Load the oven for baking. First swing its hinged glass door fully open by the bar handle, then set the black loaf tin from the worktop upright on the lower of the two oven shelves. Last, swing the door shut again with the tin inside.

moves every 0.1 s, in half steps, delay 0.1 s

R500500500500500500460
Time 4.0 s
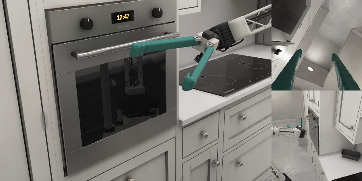C519 R514574518435507424572537441190e700524565

R500500500502500501460
R499498502506498502460
R501496503509494505460
R501496504515492507460
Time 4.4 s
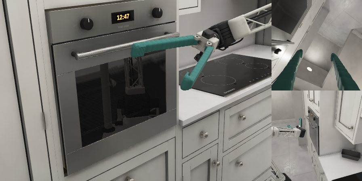C519 R514573518436508424572539443177e700524564

R503496505520490508460
R506494508526486512460
R505496512531484514460
R504496514533484514460
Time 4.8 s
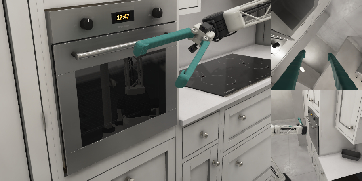C519 R515573519441516421573553457141e696524564

R506494514531484514460
R506492514531482514460
R507492513533482514460
R506492514533482514460
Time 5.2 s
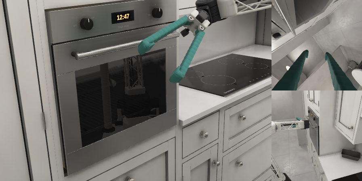C519 R516571522449530420571568480105e691523565

R506492514531482514460
R505494516532482512460
R505492516532482512460
R507492519531482514467
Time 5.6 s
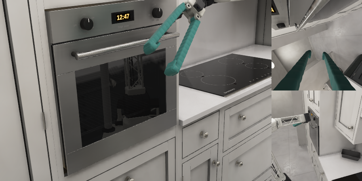C519 R517570526455545423565576507069e687522567

R507492519531482514500
R507492519531482514500
R505492518531482514500
R505492518532482512500
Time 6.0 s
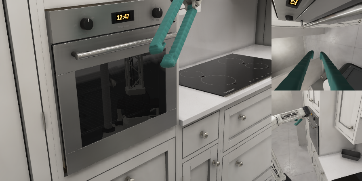C519 R519568530460560430553577536040e684522569

R505490518532482512500
R506490521532482512500
R506490521531482514500
R506492521531480514500
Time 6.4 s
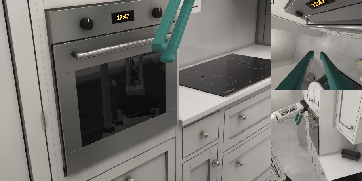C519 R520566534463572441539570560040e681521571

R506490521532480512500
R504490522532482512500
R504488522532482512500
R504488522532482512500
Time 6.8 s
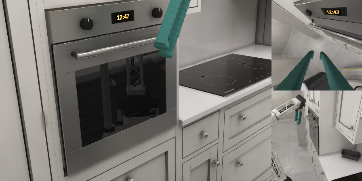C519 R521564538463580453526558577040e680521572

R504490522532480512500
R504490522532480512500
R501488523532480512500
R501488523532482510500
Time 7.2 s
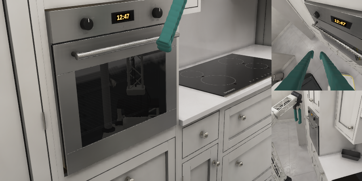C519 R522562543462586467509539591040e680521573

R501488523532482510500
R501488523532480510500
R501486525532480510500
R499486525532480510500
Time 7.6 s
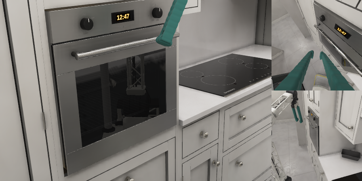C519 R522559549458589484492513599040e681521575

R499486523532480510500
R499486525532480510500
R499486525532480510500
R497488524532482510500
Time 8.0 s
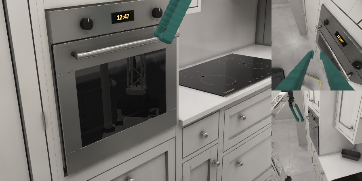C519 R522556553454589497479492597040e682522577

R495488524532482510500
R492490525533480508500
R492490525533480508500
R490490524535480509500
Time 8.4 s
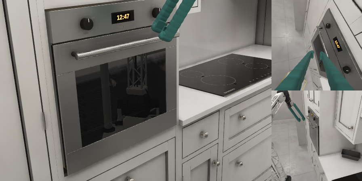C519 R520554558448584511466467588040e686522579

R490490524535480509500
R486492525533480508500
R483498528533480508500
R477504528534482506500
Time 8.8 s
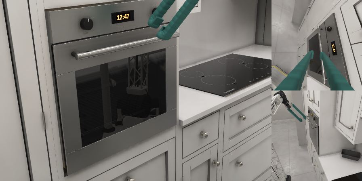C519 R517552564439576525456443569040e690523584

R467514532530484505500
R454530534525486506500
R452540533517490505500
R454544526
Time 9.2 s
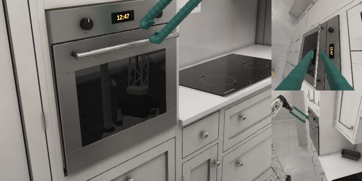C519 R509558571434568532452430553040e692523584

R461540519
R468532515
R478524510
R482518509
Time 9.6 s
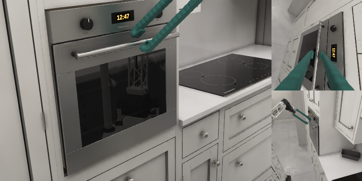C519 R502565574434568532452429552040e690523582

R488512505500500500500
hold
hold
R502500501500500500460
hold
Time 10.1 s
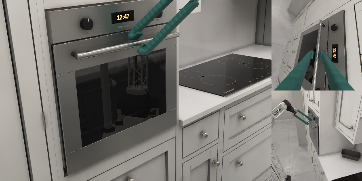C519 R500566575434568532452429552040e689522581

hold
hold
hold
hold
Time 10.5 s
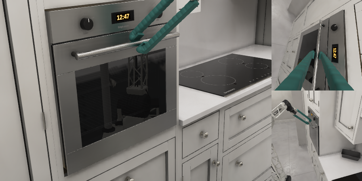C519 R500566575434568532452429552022e689522581

hold
hold
hold
hold
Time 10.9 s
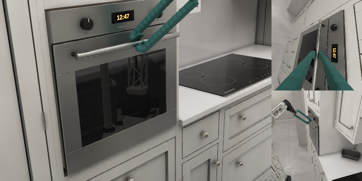C519 R500566576434568532452429552021e689522581

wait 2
R506504494
R510504486497498501500
R517506480497496501500
R523508474496496501500
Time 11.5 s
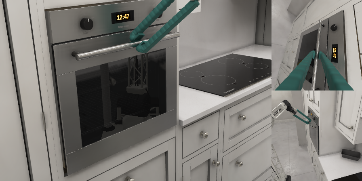C519 R501566575433567531453429552021e690522582

R529512467494494500500
R536514459491492501500
R543520450491490503500
R547526443491488503510
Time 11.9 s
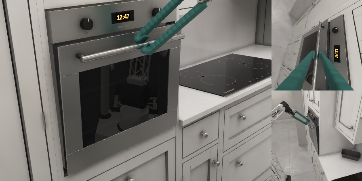C519 R505567570429566526453429552021e696524585

R554534433486484504503
R558540428484482505500
R561546425481482507500
R560548426481480507500
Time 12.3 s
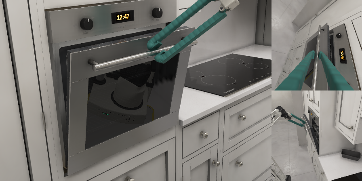C519 R519574555421561512453429553034e716530598

R560550428481478509500
R559556430481478509500
R558560434481480509500
R557560436482478511500
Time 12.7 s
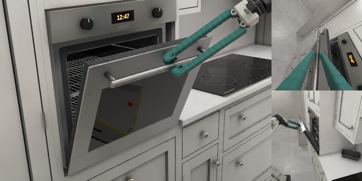C519 R531584541416553493452431554025e732537610

R557562438485476514500
R554562439487476515500
R548560446489478515500
R540554452493482515500
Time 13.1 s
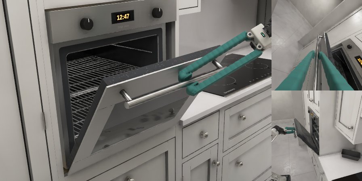C519 R541596529412541475453430553025e745546619

R532544464496486511500
R523534472498488508500
R520526475498490508500
R517522478500492506500
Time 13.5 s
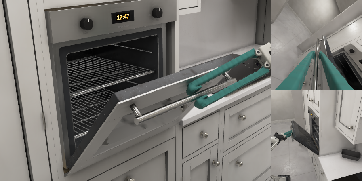C519 R545602525411533468454427551025e749549621

R515520478501494504500
R513518477501494504500
R516512476501494504500
R518504474501494504500
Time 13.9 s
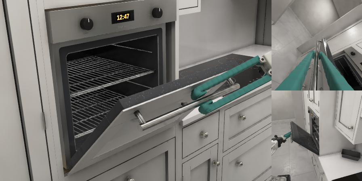C519 R549606520411529464456424548025e748550628

R520492475498492506500
R523488474496492505500
R525478472493492502500
R528468469489490501500
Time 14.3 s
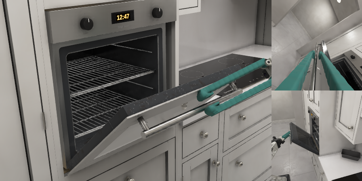C519 R554604515412525459456424548024e744552637

R528460471486490498500
R522462477483492495500
R518466483485494495500
R512476489490494497500
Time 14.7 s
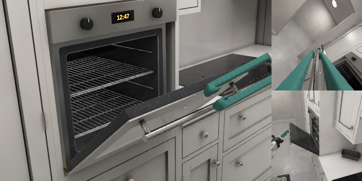C519 R558597510415523453451431554025e750555636

R506484494
R503492497498498499500
hold
hold
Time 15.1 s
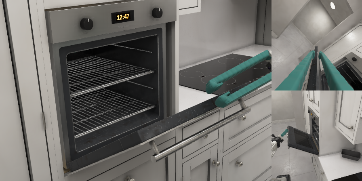C519 R559595509416522450450433555025e754555632

hold
hold
hold
hold
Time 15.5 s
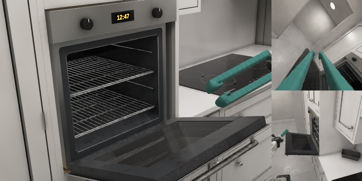C519 R559595509416522450450433555025e754555632

hold
hold
hold
R495504503499502497500
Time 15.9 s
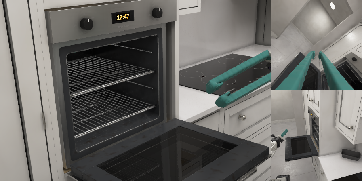C519 R559595509416522450450433555025e754555632

R487510507497504495500
R477518514498508493500
R473522519497512489500
R468526524498514487500
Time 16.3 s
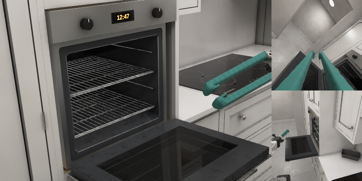C519 R555598512415525454450436559025e751553630

R465532525497514482500
R461532530498516480500
R460532536496518480540
R456532541494520477540
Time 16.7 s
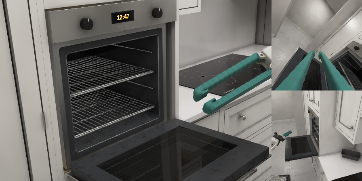C519 R547605517414535463449445566025e746547623

R457528545494520477540
R456528549494520477540
R456526554492522479540
R455524557491522481540
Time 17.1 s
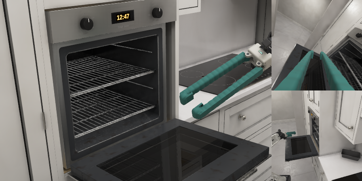C519 R538611526416547472450457575051e742542609

R458520562490520484537
R459518565490518486500
R461514565489518488500
R463518566488518490500
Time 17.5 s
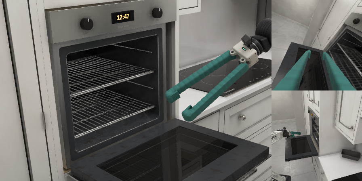C519 R530615537419554477455469584087e739537592

R466516569487518494500
R468512570487520496500
R471512575484520497500
R474514578483520501500
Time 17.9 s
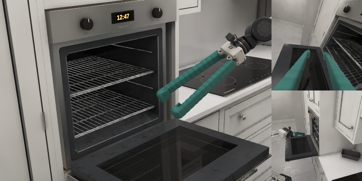C519 R523617550419555480464481591088e735535577

R475514580484522504500
R482514580486524506500
R489512576485526508500
R496512574484526510500
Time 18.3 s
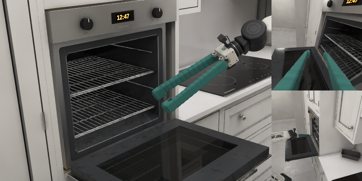C519 R519618564415551484476491597088e733534568

R502512570487526509500
R510510564489526509500
R514508557491524510500
R517508547494522506500
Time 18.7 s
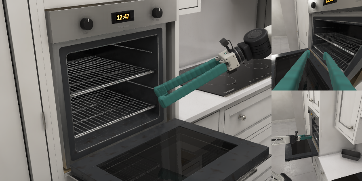C519 R520620577410543493493500600088e735535561

R517506539494520505500
R517502534494518505500
R517504533494516505500
R520502531495516503500
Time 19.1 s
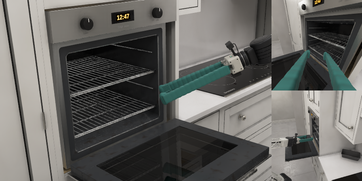C519 R524620585408539503506506600088e740537561

R523500528496514501500
R525498529496514501500
R525500527496514501500
R525498527496514501500
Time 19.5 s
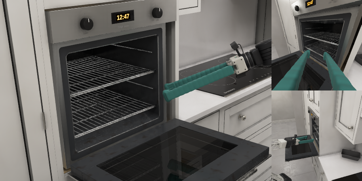C519 R530620592408538511516510598088e748541562

R525498529497514501500
R529498536498516499500
R537500543496518499500
R542500546496520499500
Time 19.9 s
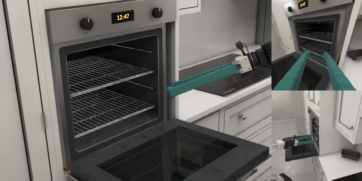C519 R536620599410538520527513596088e754544564

R547502552497522497500
R559504568495526494500
R570510580496530492500
R575512588499532491500
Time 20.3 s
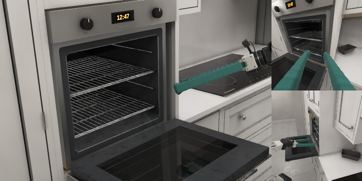C519 R548621612415541534543515589088e762549565

R576514593499532491500
R574518594499534489500
R571522597501536490500
R564524604504536489500
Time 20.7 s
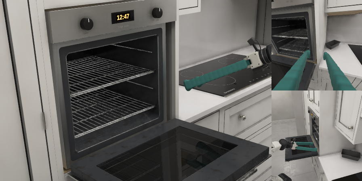C519 R561624628425546548559514580088e765552560

R556524605505538489500
R539528612505540489500
R518530612507538490500
R496530601509534492500
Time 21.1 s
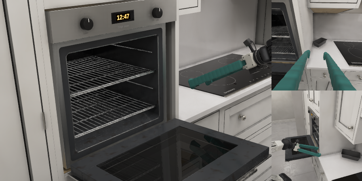C519 R571630650442549565577508563088e757547556

R480530592508530494500
R466528584508524496500
R457526579509520497500
R453524578509518499500
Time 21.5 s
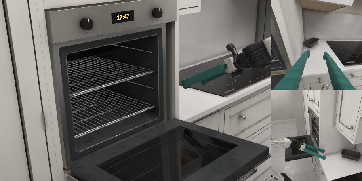C519 R567636668456548576587502549088e730533557

R442524579510516503500
R437524581509514505500
R432524586509508505500
R429520587508504507500
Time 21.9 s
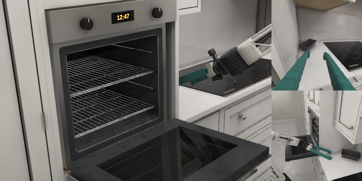C519 R553641687464544583592501539088e692523565

R429514587505500510500
R431506588504496514500
R432500586500490513500
R427500582498486512500
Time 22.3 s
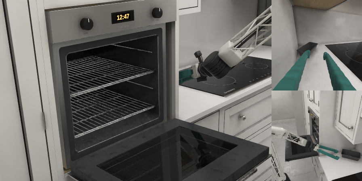C519 R541643703461540583591507540088e675521570

R423500579496484511500
R421506574495484511500
R431510560496486507500
R442516547496490505500
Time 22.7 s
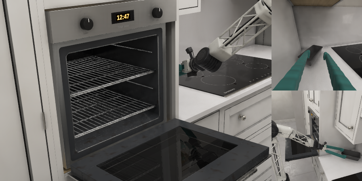C519 R525643720450541576586515549088e661521578

R456512533497492503500
R473512521
R487504509
hold
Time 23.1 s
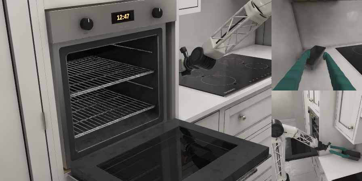C519 R517646726446542573584517552088e653522585

hold
R500500500
hold
R499500502
R496498507
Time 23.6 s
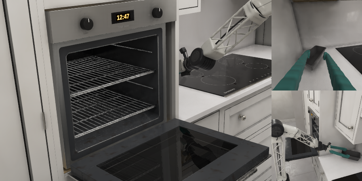C519 R517646726446542573584517552088e652522585

R489500515
R482510526
R477524535
R475538540
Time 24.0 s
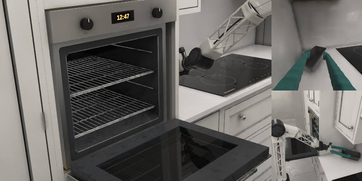C519 R514647730446542573584517552088e647523590

R476546539
R477548535
R480542530
R484536524
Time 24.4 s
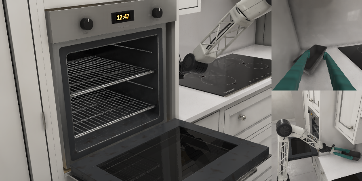C519 R509657738446542573584517552088e637525600

R488530517
R492522512
R496514507
hold
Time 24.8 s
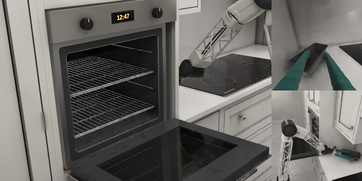C519 R507662741446542573584517552088e632527604

hold
hold
R500500500500500500460
R500500500500500500460
R500500500500500500460
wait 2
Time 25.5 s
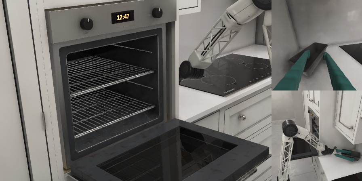C519 R507663742446541573584517552087e631527605

R500500500500500500460
R500500500500500500460
R500500500500500500460
R500500500500500500460
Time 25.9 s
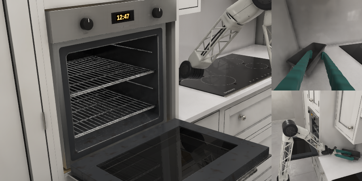C519 R507663742446541573584517552054e631527605

R500498500500500500460
R500500500500500500490
R500500500500498500490
R500500500502498501476
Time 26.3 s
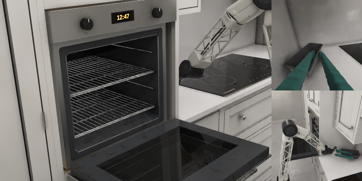C519 R507663742446542573584518552015e632527605

R500500500
hold
R501500498500500500500
hold
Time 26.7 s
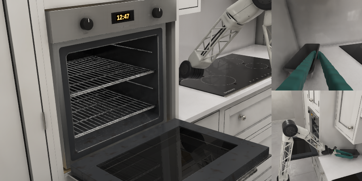C519 R507663742446542573584518552004e632527605

hold
hold
hold
R500496500
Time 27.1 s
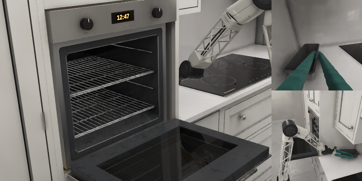C519 R507663742446542573584518552002e632527605

R501492498
R503482497
R504472493
R505468491
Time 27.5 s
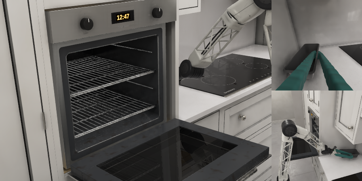C519 R507661741446542573584517552002e632527604

R504472493
R503480497
hold
hold
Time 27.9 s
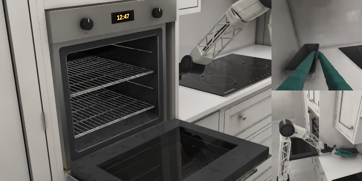C519 R508656740446542573584517552002e636525600

hold
R508496494499502502500
R518494489497504503500
R536490480497506503500
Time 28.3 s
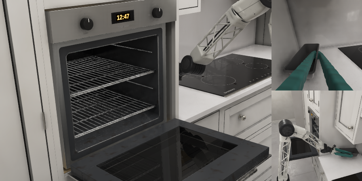C519 R510656739447541574584518551002e637525599

R553486470497508503500
R573484460496514505500
R586482453496518505500
R594484445497518503500
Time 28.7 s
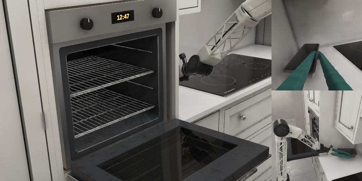C519 R522653733451541577587521545002e644523593

R599484443497518501500
R598486440498518499500
R597488438496520499500
R592486432496522499500
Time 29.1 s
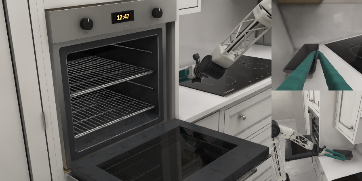C519 R542650721460540583592521534002e659521580

R589480429498520499500
R584478425498520499500
R580474422497518501500
R580472422496518501500
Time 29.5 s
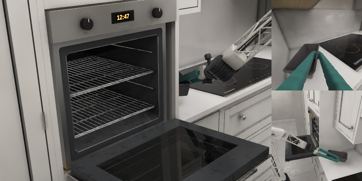C519 R560646706473540588596521520002e675521569

R578468424496514501500
R576464423496512499500
R574462424497510501500
R564464428497508501500
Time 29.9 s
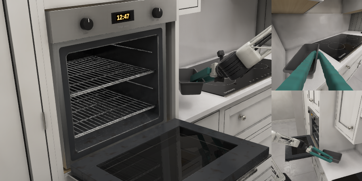C519 R577639689481541589597521511002e696523564

R555466431
R545470436
R535476440
R528478444
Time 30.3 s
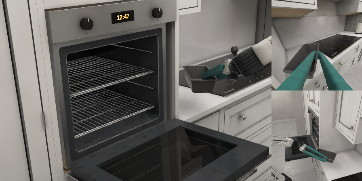C519 R589632674483541590597521509002e721529569

R525480445498500499500
R522484448498498499500
R517486453497496501500
R514488456497496501500
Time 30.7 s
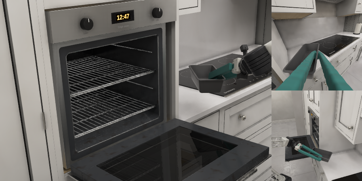C519 R594629663481541589597521511002e731533580

R514488456
R512488455498498499500
R509490457498496499500
R507492458498496499500
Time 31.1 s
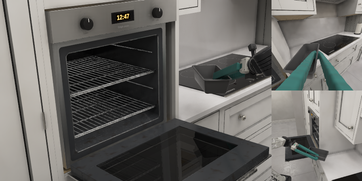C519 R597626654479541589597521514002e735536594

R505492458498496499500
R505492458498496499500
R505492458497496501500
R501494456497494501500
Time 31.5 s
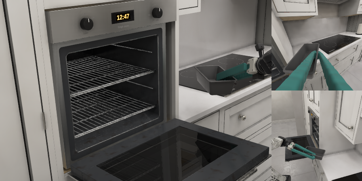C519 R599625646475541588596521517002e734537605

R498494453498494499500
R498494453498494499500
R496494453498494499500
R496494453498494499500
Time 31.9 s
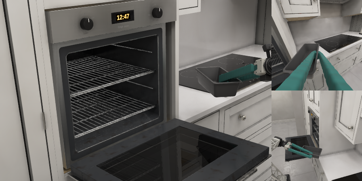C519 R599624637470541586595522523002e727538620

R489496448498494499500
R482496442498492499500
R479496439498490499500
R474496435498488499500
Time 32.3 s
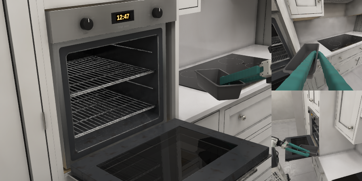C519 R596623624463541583593521531002e712536630

R455498421498484499500
R435500411500482500500
R423502411500480500500
R414504419498480499500
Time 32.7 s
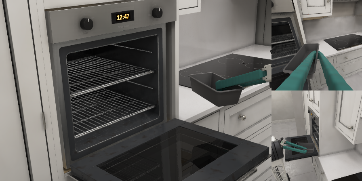C519 R585623607453541579588520542002e699531624

R405504427497478501500
R399504435497478503500
R396502443499478504500
R394504451499478504500
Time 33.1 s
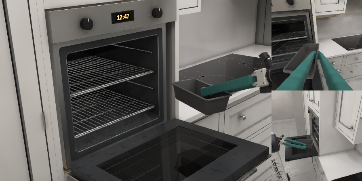C519 R564625594445542572583520552002e695527610

R391506460499478504500
R388506470499480504500
R389504480497482503500
R390504489497484503500
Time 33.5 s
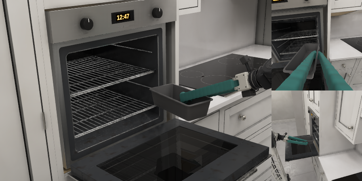C519 R541626588438542566577520560002e691524597

R394504499499486504500
R393504507499486504500
R395504516499488504500
R396504525501490504500
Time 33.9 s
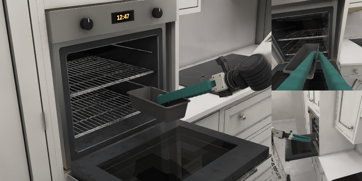C519 R519628590433543561573521565002e686522586

R396504531501490504500
R398506538501492504500
R400508545501494504500
R399512550501494504500
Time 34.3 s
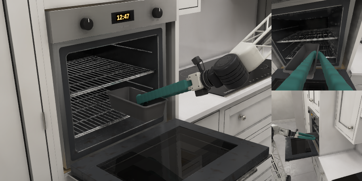C519 R500629597431543558570521568002e679521579

R403512558
R405512563501496503500
R412510569
R418512575
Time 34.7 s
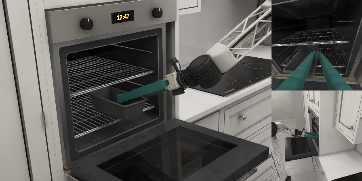C519 R478633611429542556568521570002e661521573

R428510572
R441508563
R454504549
R466506536
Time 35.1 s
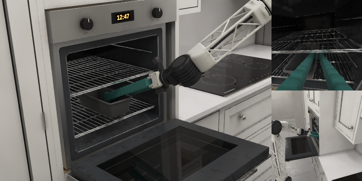C519 R466635624429542556568521571002e651521573

R476510522
R485514516
R488514511
R494514506
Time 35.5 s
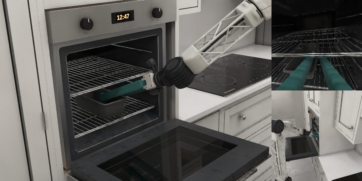C519 R461638629428541556568521571002e643522573

R497508503
hold
R500502500
hold
hold
R500498500
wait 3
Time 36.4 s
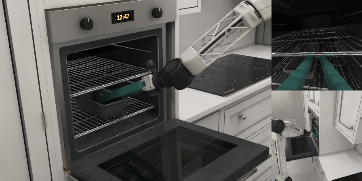C519 R461639629428541556568521571002e642522573

R500500500500500500528
hold
hold
hold
hold
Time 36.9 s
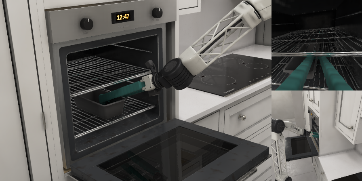C519 R461639629429541557568520571007e642522573

hold
hold
hold
hold
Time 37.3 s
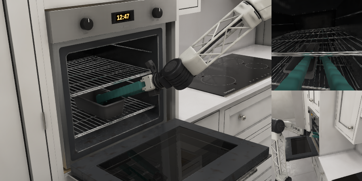C519 R461639629428541556568521571034e642522573

R506496495
R513492491
R524482482
R533476475
R542470465
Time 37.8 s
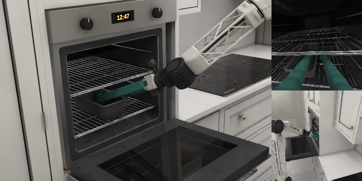C519 R464637627428541556568521571034e646522573

R550470461
R561462452
R569458446
R576456442
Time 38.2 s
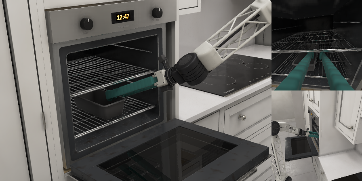C519 R474630619428541557568521571034e659521573

R578462438498498499500
R579484434496490499500
R575512433492480498466
R558534442490470499500
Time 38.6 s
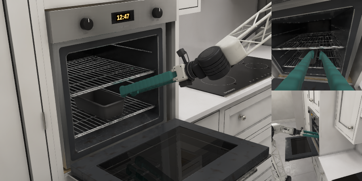C519 R493623604426541553564522573034e684522579

R536548450488466498500
R518552462487466496500
R509548469485468493500
R505544476486472491500
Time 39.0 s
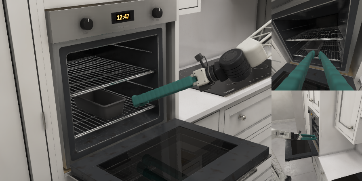C519 R499633594416544532546527584015e700524579

R504538480488478492500
R501534484490484491500
R498528485492484491500
R497530482491484489500
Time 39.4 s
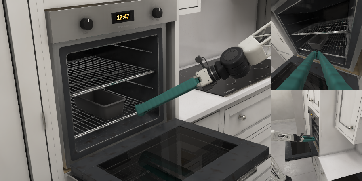C519 R500640590415550515535532588000e702524574

R500538479488480484500
R500540473484480478500
R502536473483482474500
R505532478484484470500
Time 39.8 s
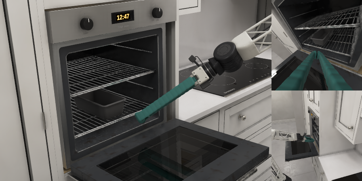C519 R500645585419559501527536589000e698524570

R505524483482486469500
R507516483480488469500
R510510482476490470500
R516504482473490473500
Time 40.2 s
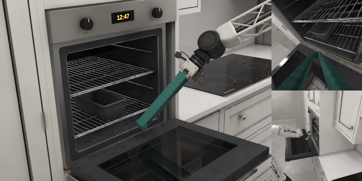C519 R501651581434574485527542587000e685522569

R531498482469492478500
R550496482468496482500
R568494490467498484500
R580496499469498486500
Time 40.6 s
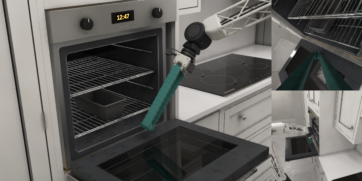C519 R510651577449578463531556576000e674521571

R582496511471498487500
R580496520475498486500
R577496530477498487500
R579494537479498487500
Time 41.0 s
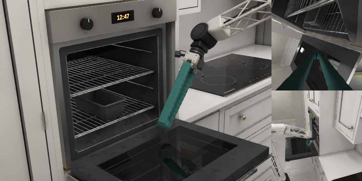C519 R525650580455573449535567565000e673521570

R579494543481500486500
R580494546483500486500
R579496549483498486500
R580500552483498486500
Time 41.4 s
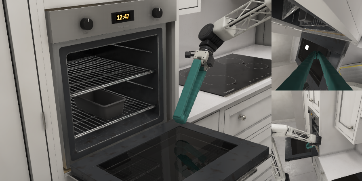C519 R542648588459568439541574554000e669521572

R581508556484498485500
R581514556483498486500
R581530556483498486500
R582544554481500486500
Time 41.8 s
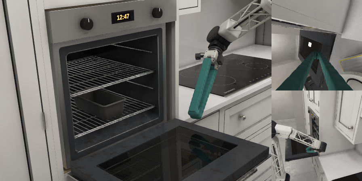C519 R562650601463561430547578542000e660521584

R575562548481500486500
R565576539481498488500
R551590524481498488500
R541598510483498488500
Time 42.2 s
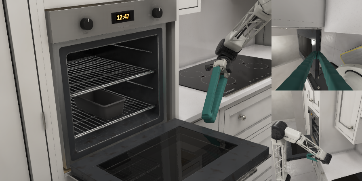C519 R577663610464551422552580528000e652525608

R523602486484498491500
R505600464486498491500
R483582440490498493500
R467562423493498496500
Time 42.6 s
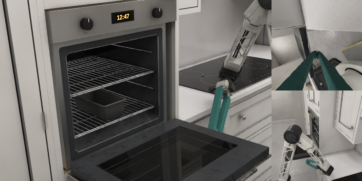C519 R581681608466541416556581517000e644531629

R465544418
R469532424
R476518434
R480510450
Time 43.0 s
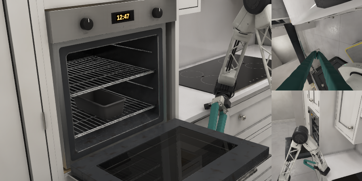C519 R574692590468538413557581515000e633535634

R485504466
R491502476
R495498490
R497498495
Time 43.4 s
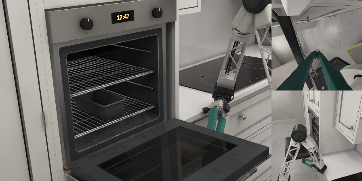C519 R571693583468539414557581515000e632534630

hold
R500500500
hold
R498498499500502500500
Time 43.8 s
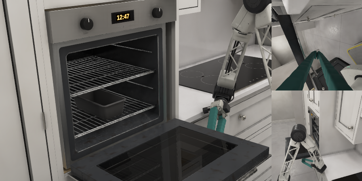C519 R571693583468539414557581515000e632533630

R496492499
R497484497501502498500
R499478496498502499500
R504464493496504501500
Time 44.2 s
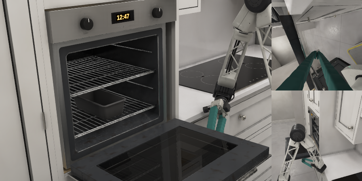C519 R571691582467540415558580515000e634532626

R506446494491504501500
R506420494493506502500
R506406495499512502500
R503400497504516501500
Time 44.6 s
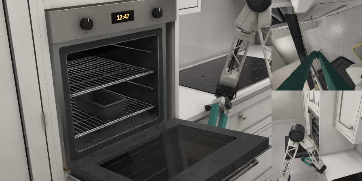C519 R571681582463532413557582506000e639530623

R498400499508520502500
R491400503510522501500
R485400508512522502500
R478404516512522502500
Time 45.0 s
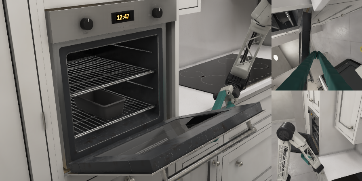C519 R570662583450529418555584495000e654524603

R473406521513522504500
R468408528513520504500
R462412534511518504500
R458418541509516505500
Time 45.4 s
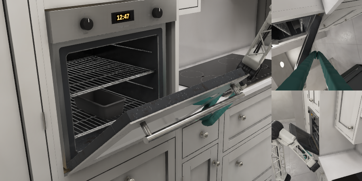C519 R566648587437527427551585487000e662521587

R454424547507516504500
R452432552505516504500
R449436556503516505500
R449446557501516504500
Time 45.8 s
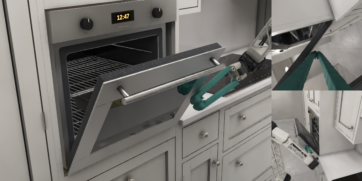C519 R557634596427523436546587480000e666521575

R453454557501516504500
R459464550501516504500
R466474542499512504500
R472480535499510502500
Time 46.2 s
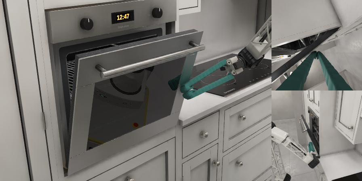C519 R548625606419519445539588473000e667521573

R479486529499510502500
R482488524499510504500
R483492522497508503500
R485492521497508501500
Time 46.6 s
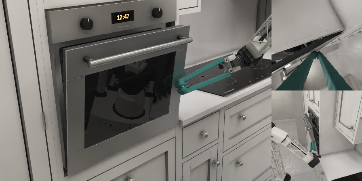C519 R543622611415517450536588469000e667521572

R488494517498506499500
R490496512500506500500
R491498510499504502500
hold
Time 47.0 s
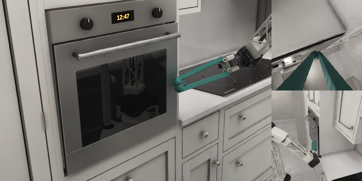C519 R541621615413516454533588467000e667521573

R497500503
R500498500500502500500
hold
hold
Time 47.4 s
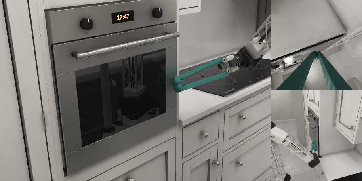C519 R540621615412515454533588466000e667521572

R504500495500498500540
R509500486500494500540
R514500475501490498540
R522500463501488498540
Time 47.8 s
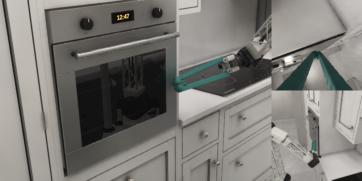C519 R541621613413515452534588467000e667521572

R530500451501484498540
R535500446501480496540
R536500452501480496533
R531500459499482497500
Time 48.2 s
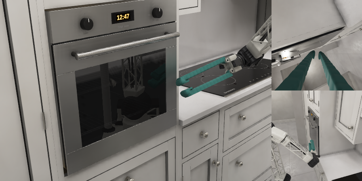C519 R547621605418517445538588471027e668521570

R521500471499486497500
R514500483
R507498492500494500500
hold
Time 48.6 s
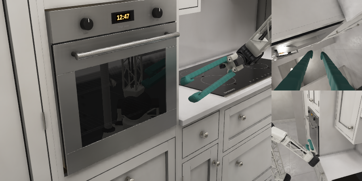C519 R552621598424518438542587474051e668521570

R500500500
hold
hold
hold
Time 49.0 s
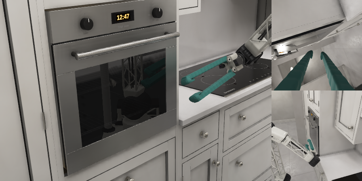C519 R552621598425518437542587475051e667521571

hold
hold
hold
hold
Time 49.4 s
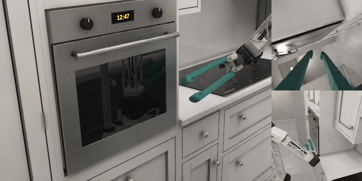C519 R552621598425518437542587475051e667521571

hold
hold
hold
hold
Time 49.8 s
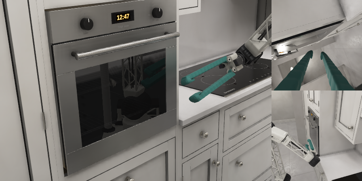C519 R552621598425518437542587475051e667521571

done
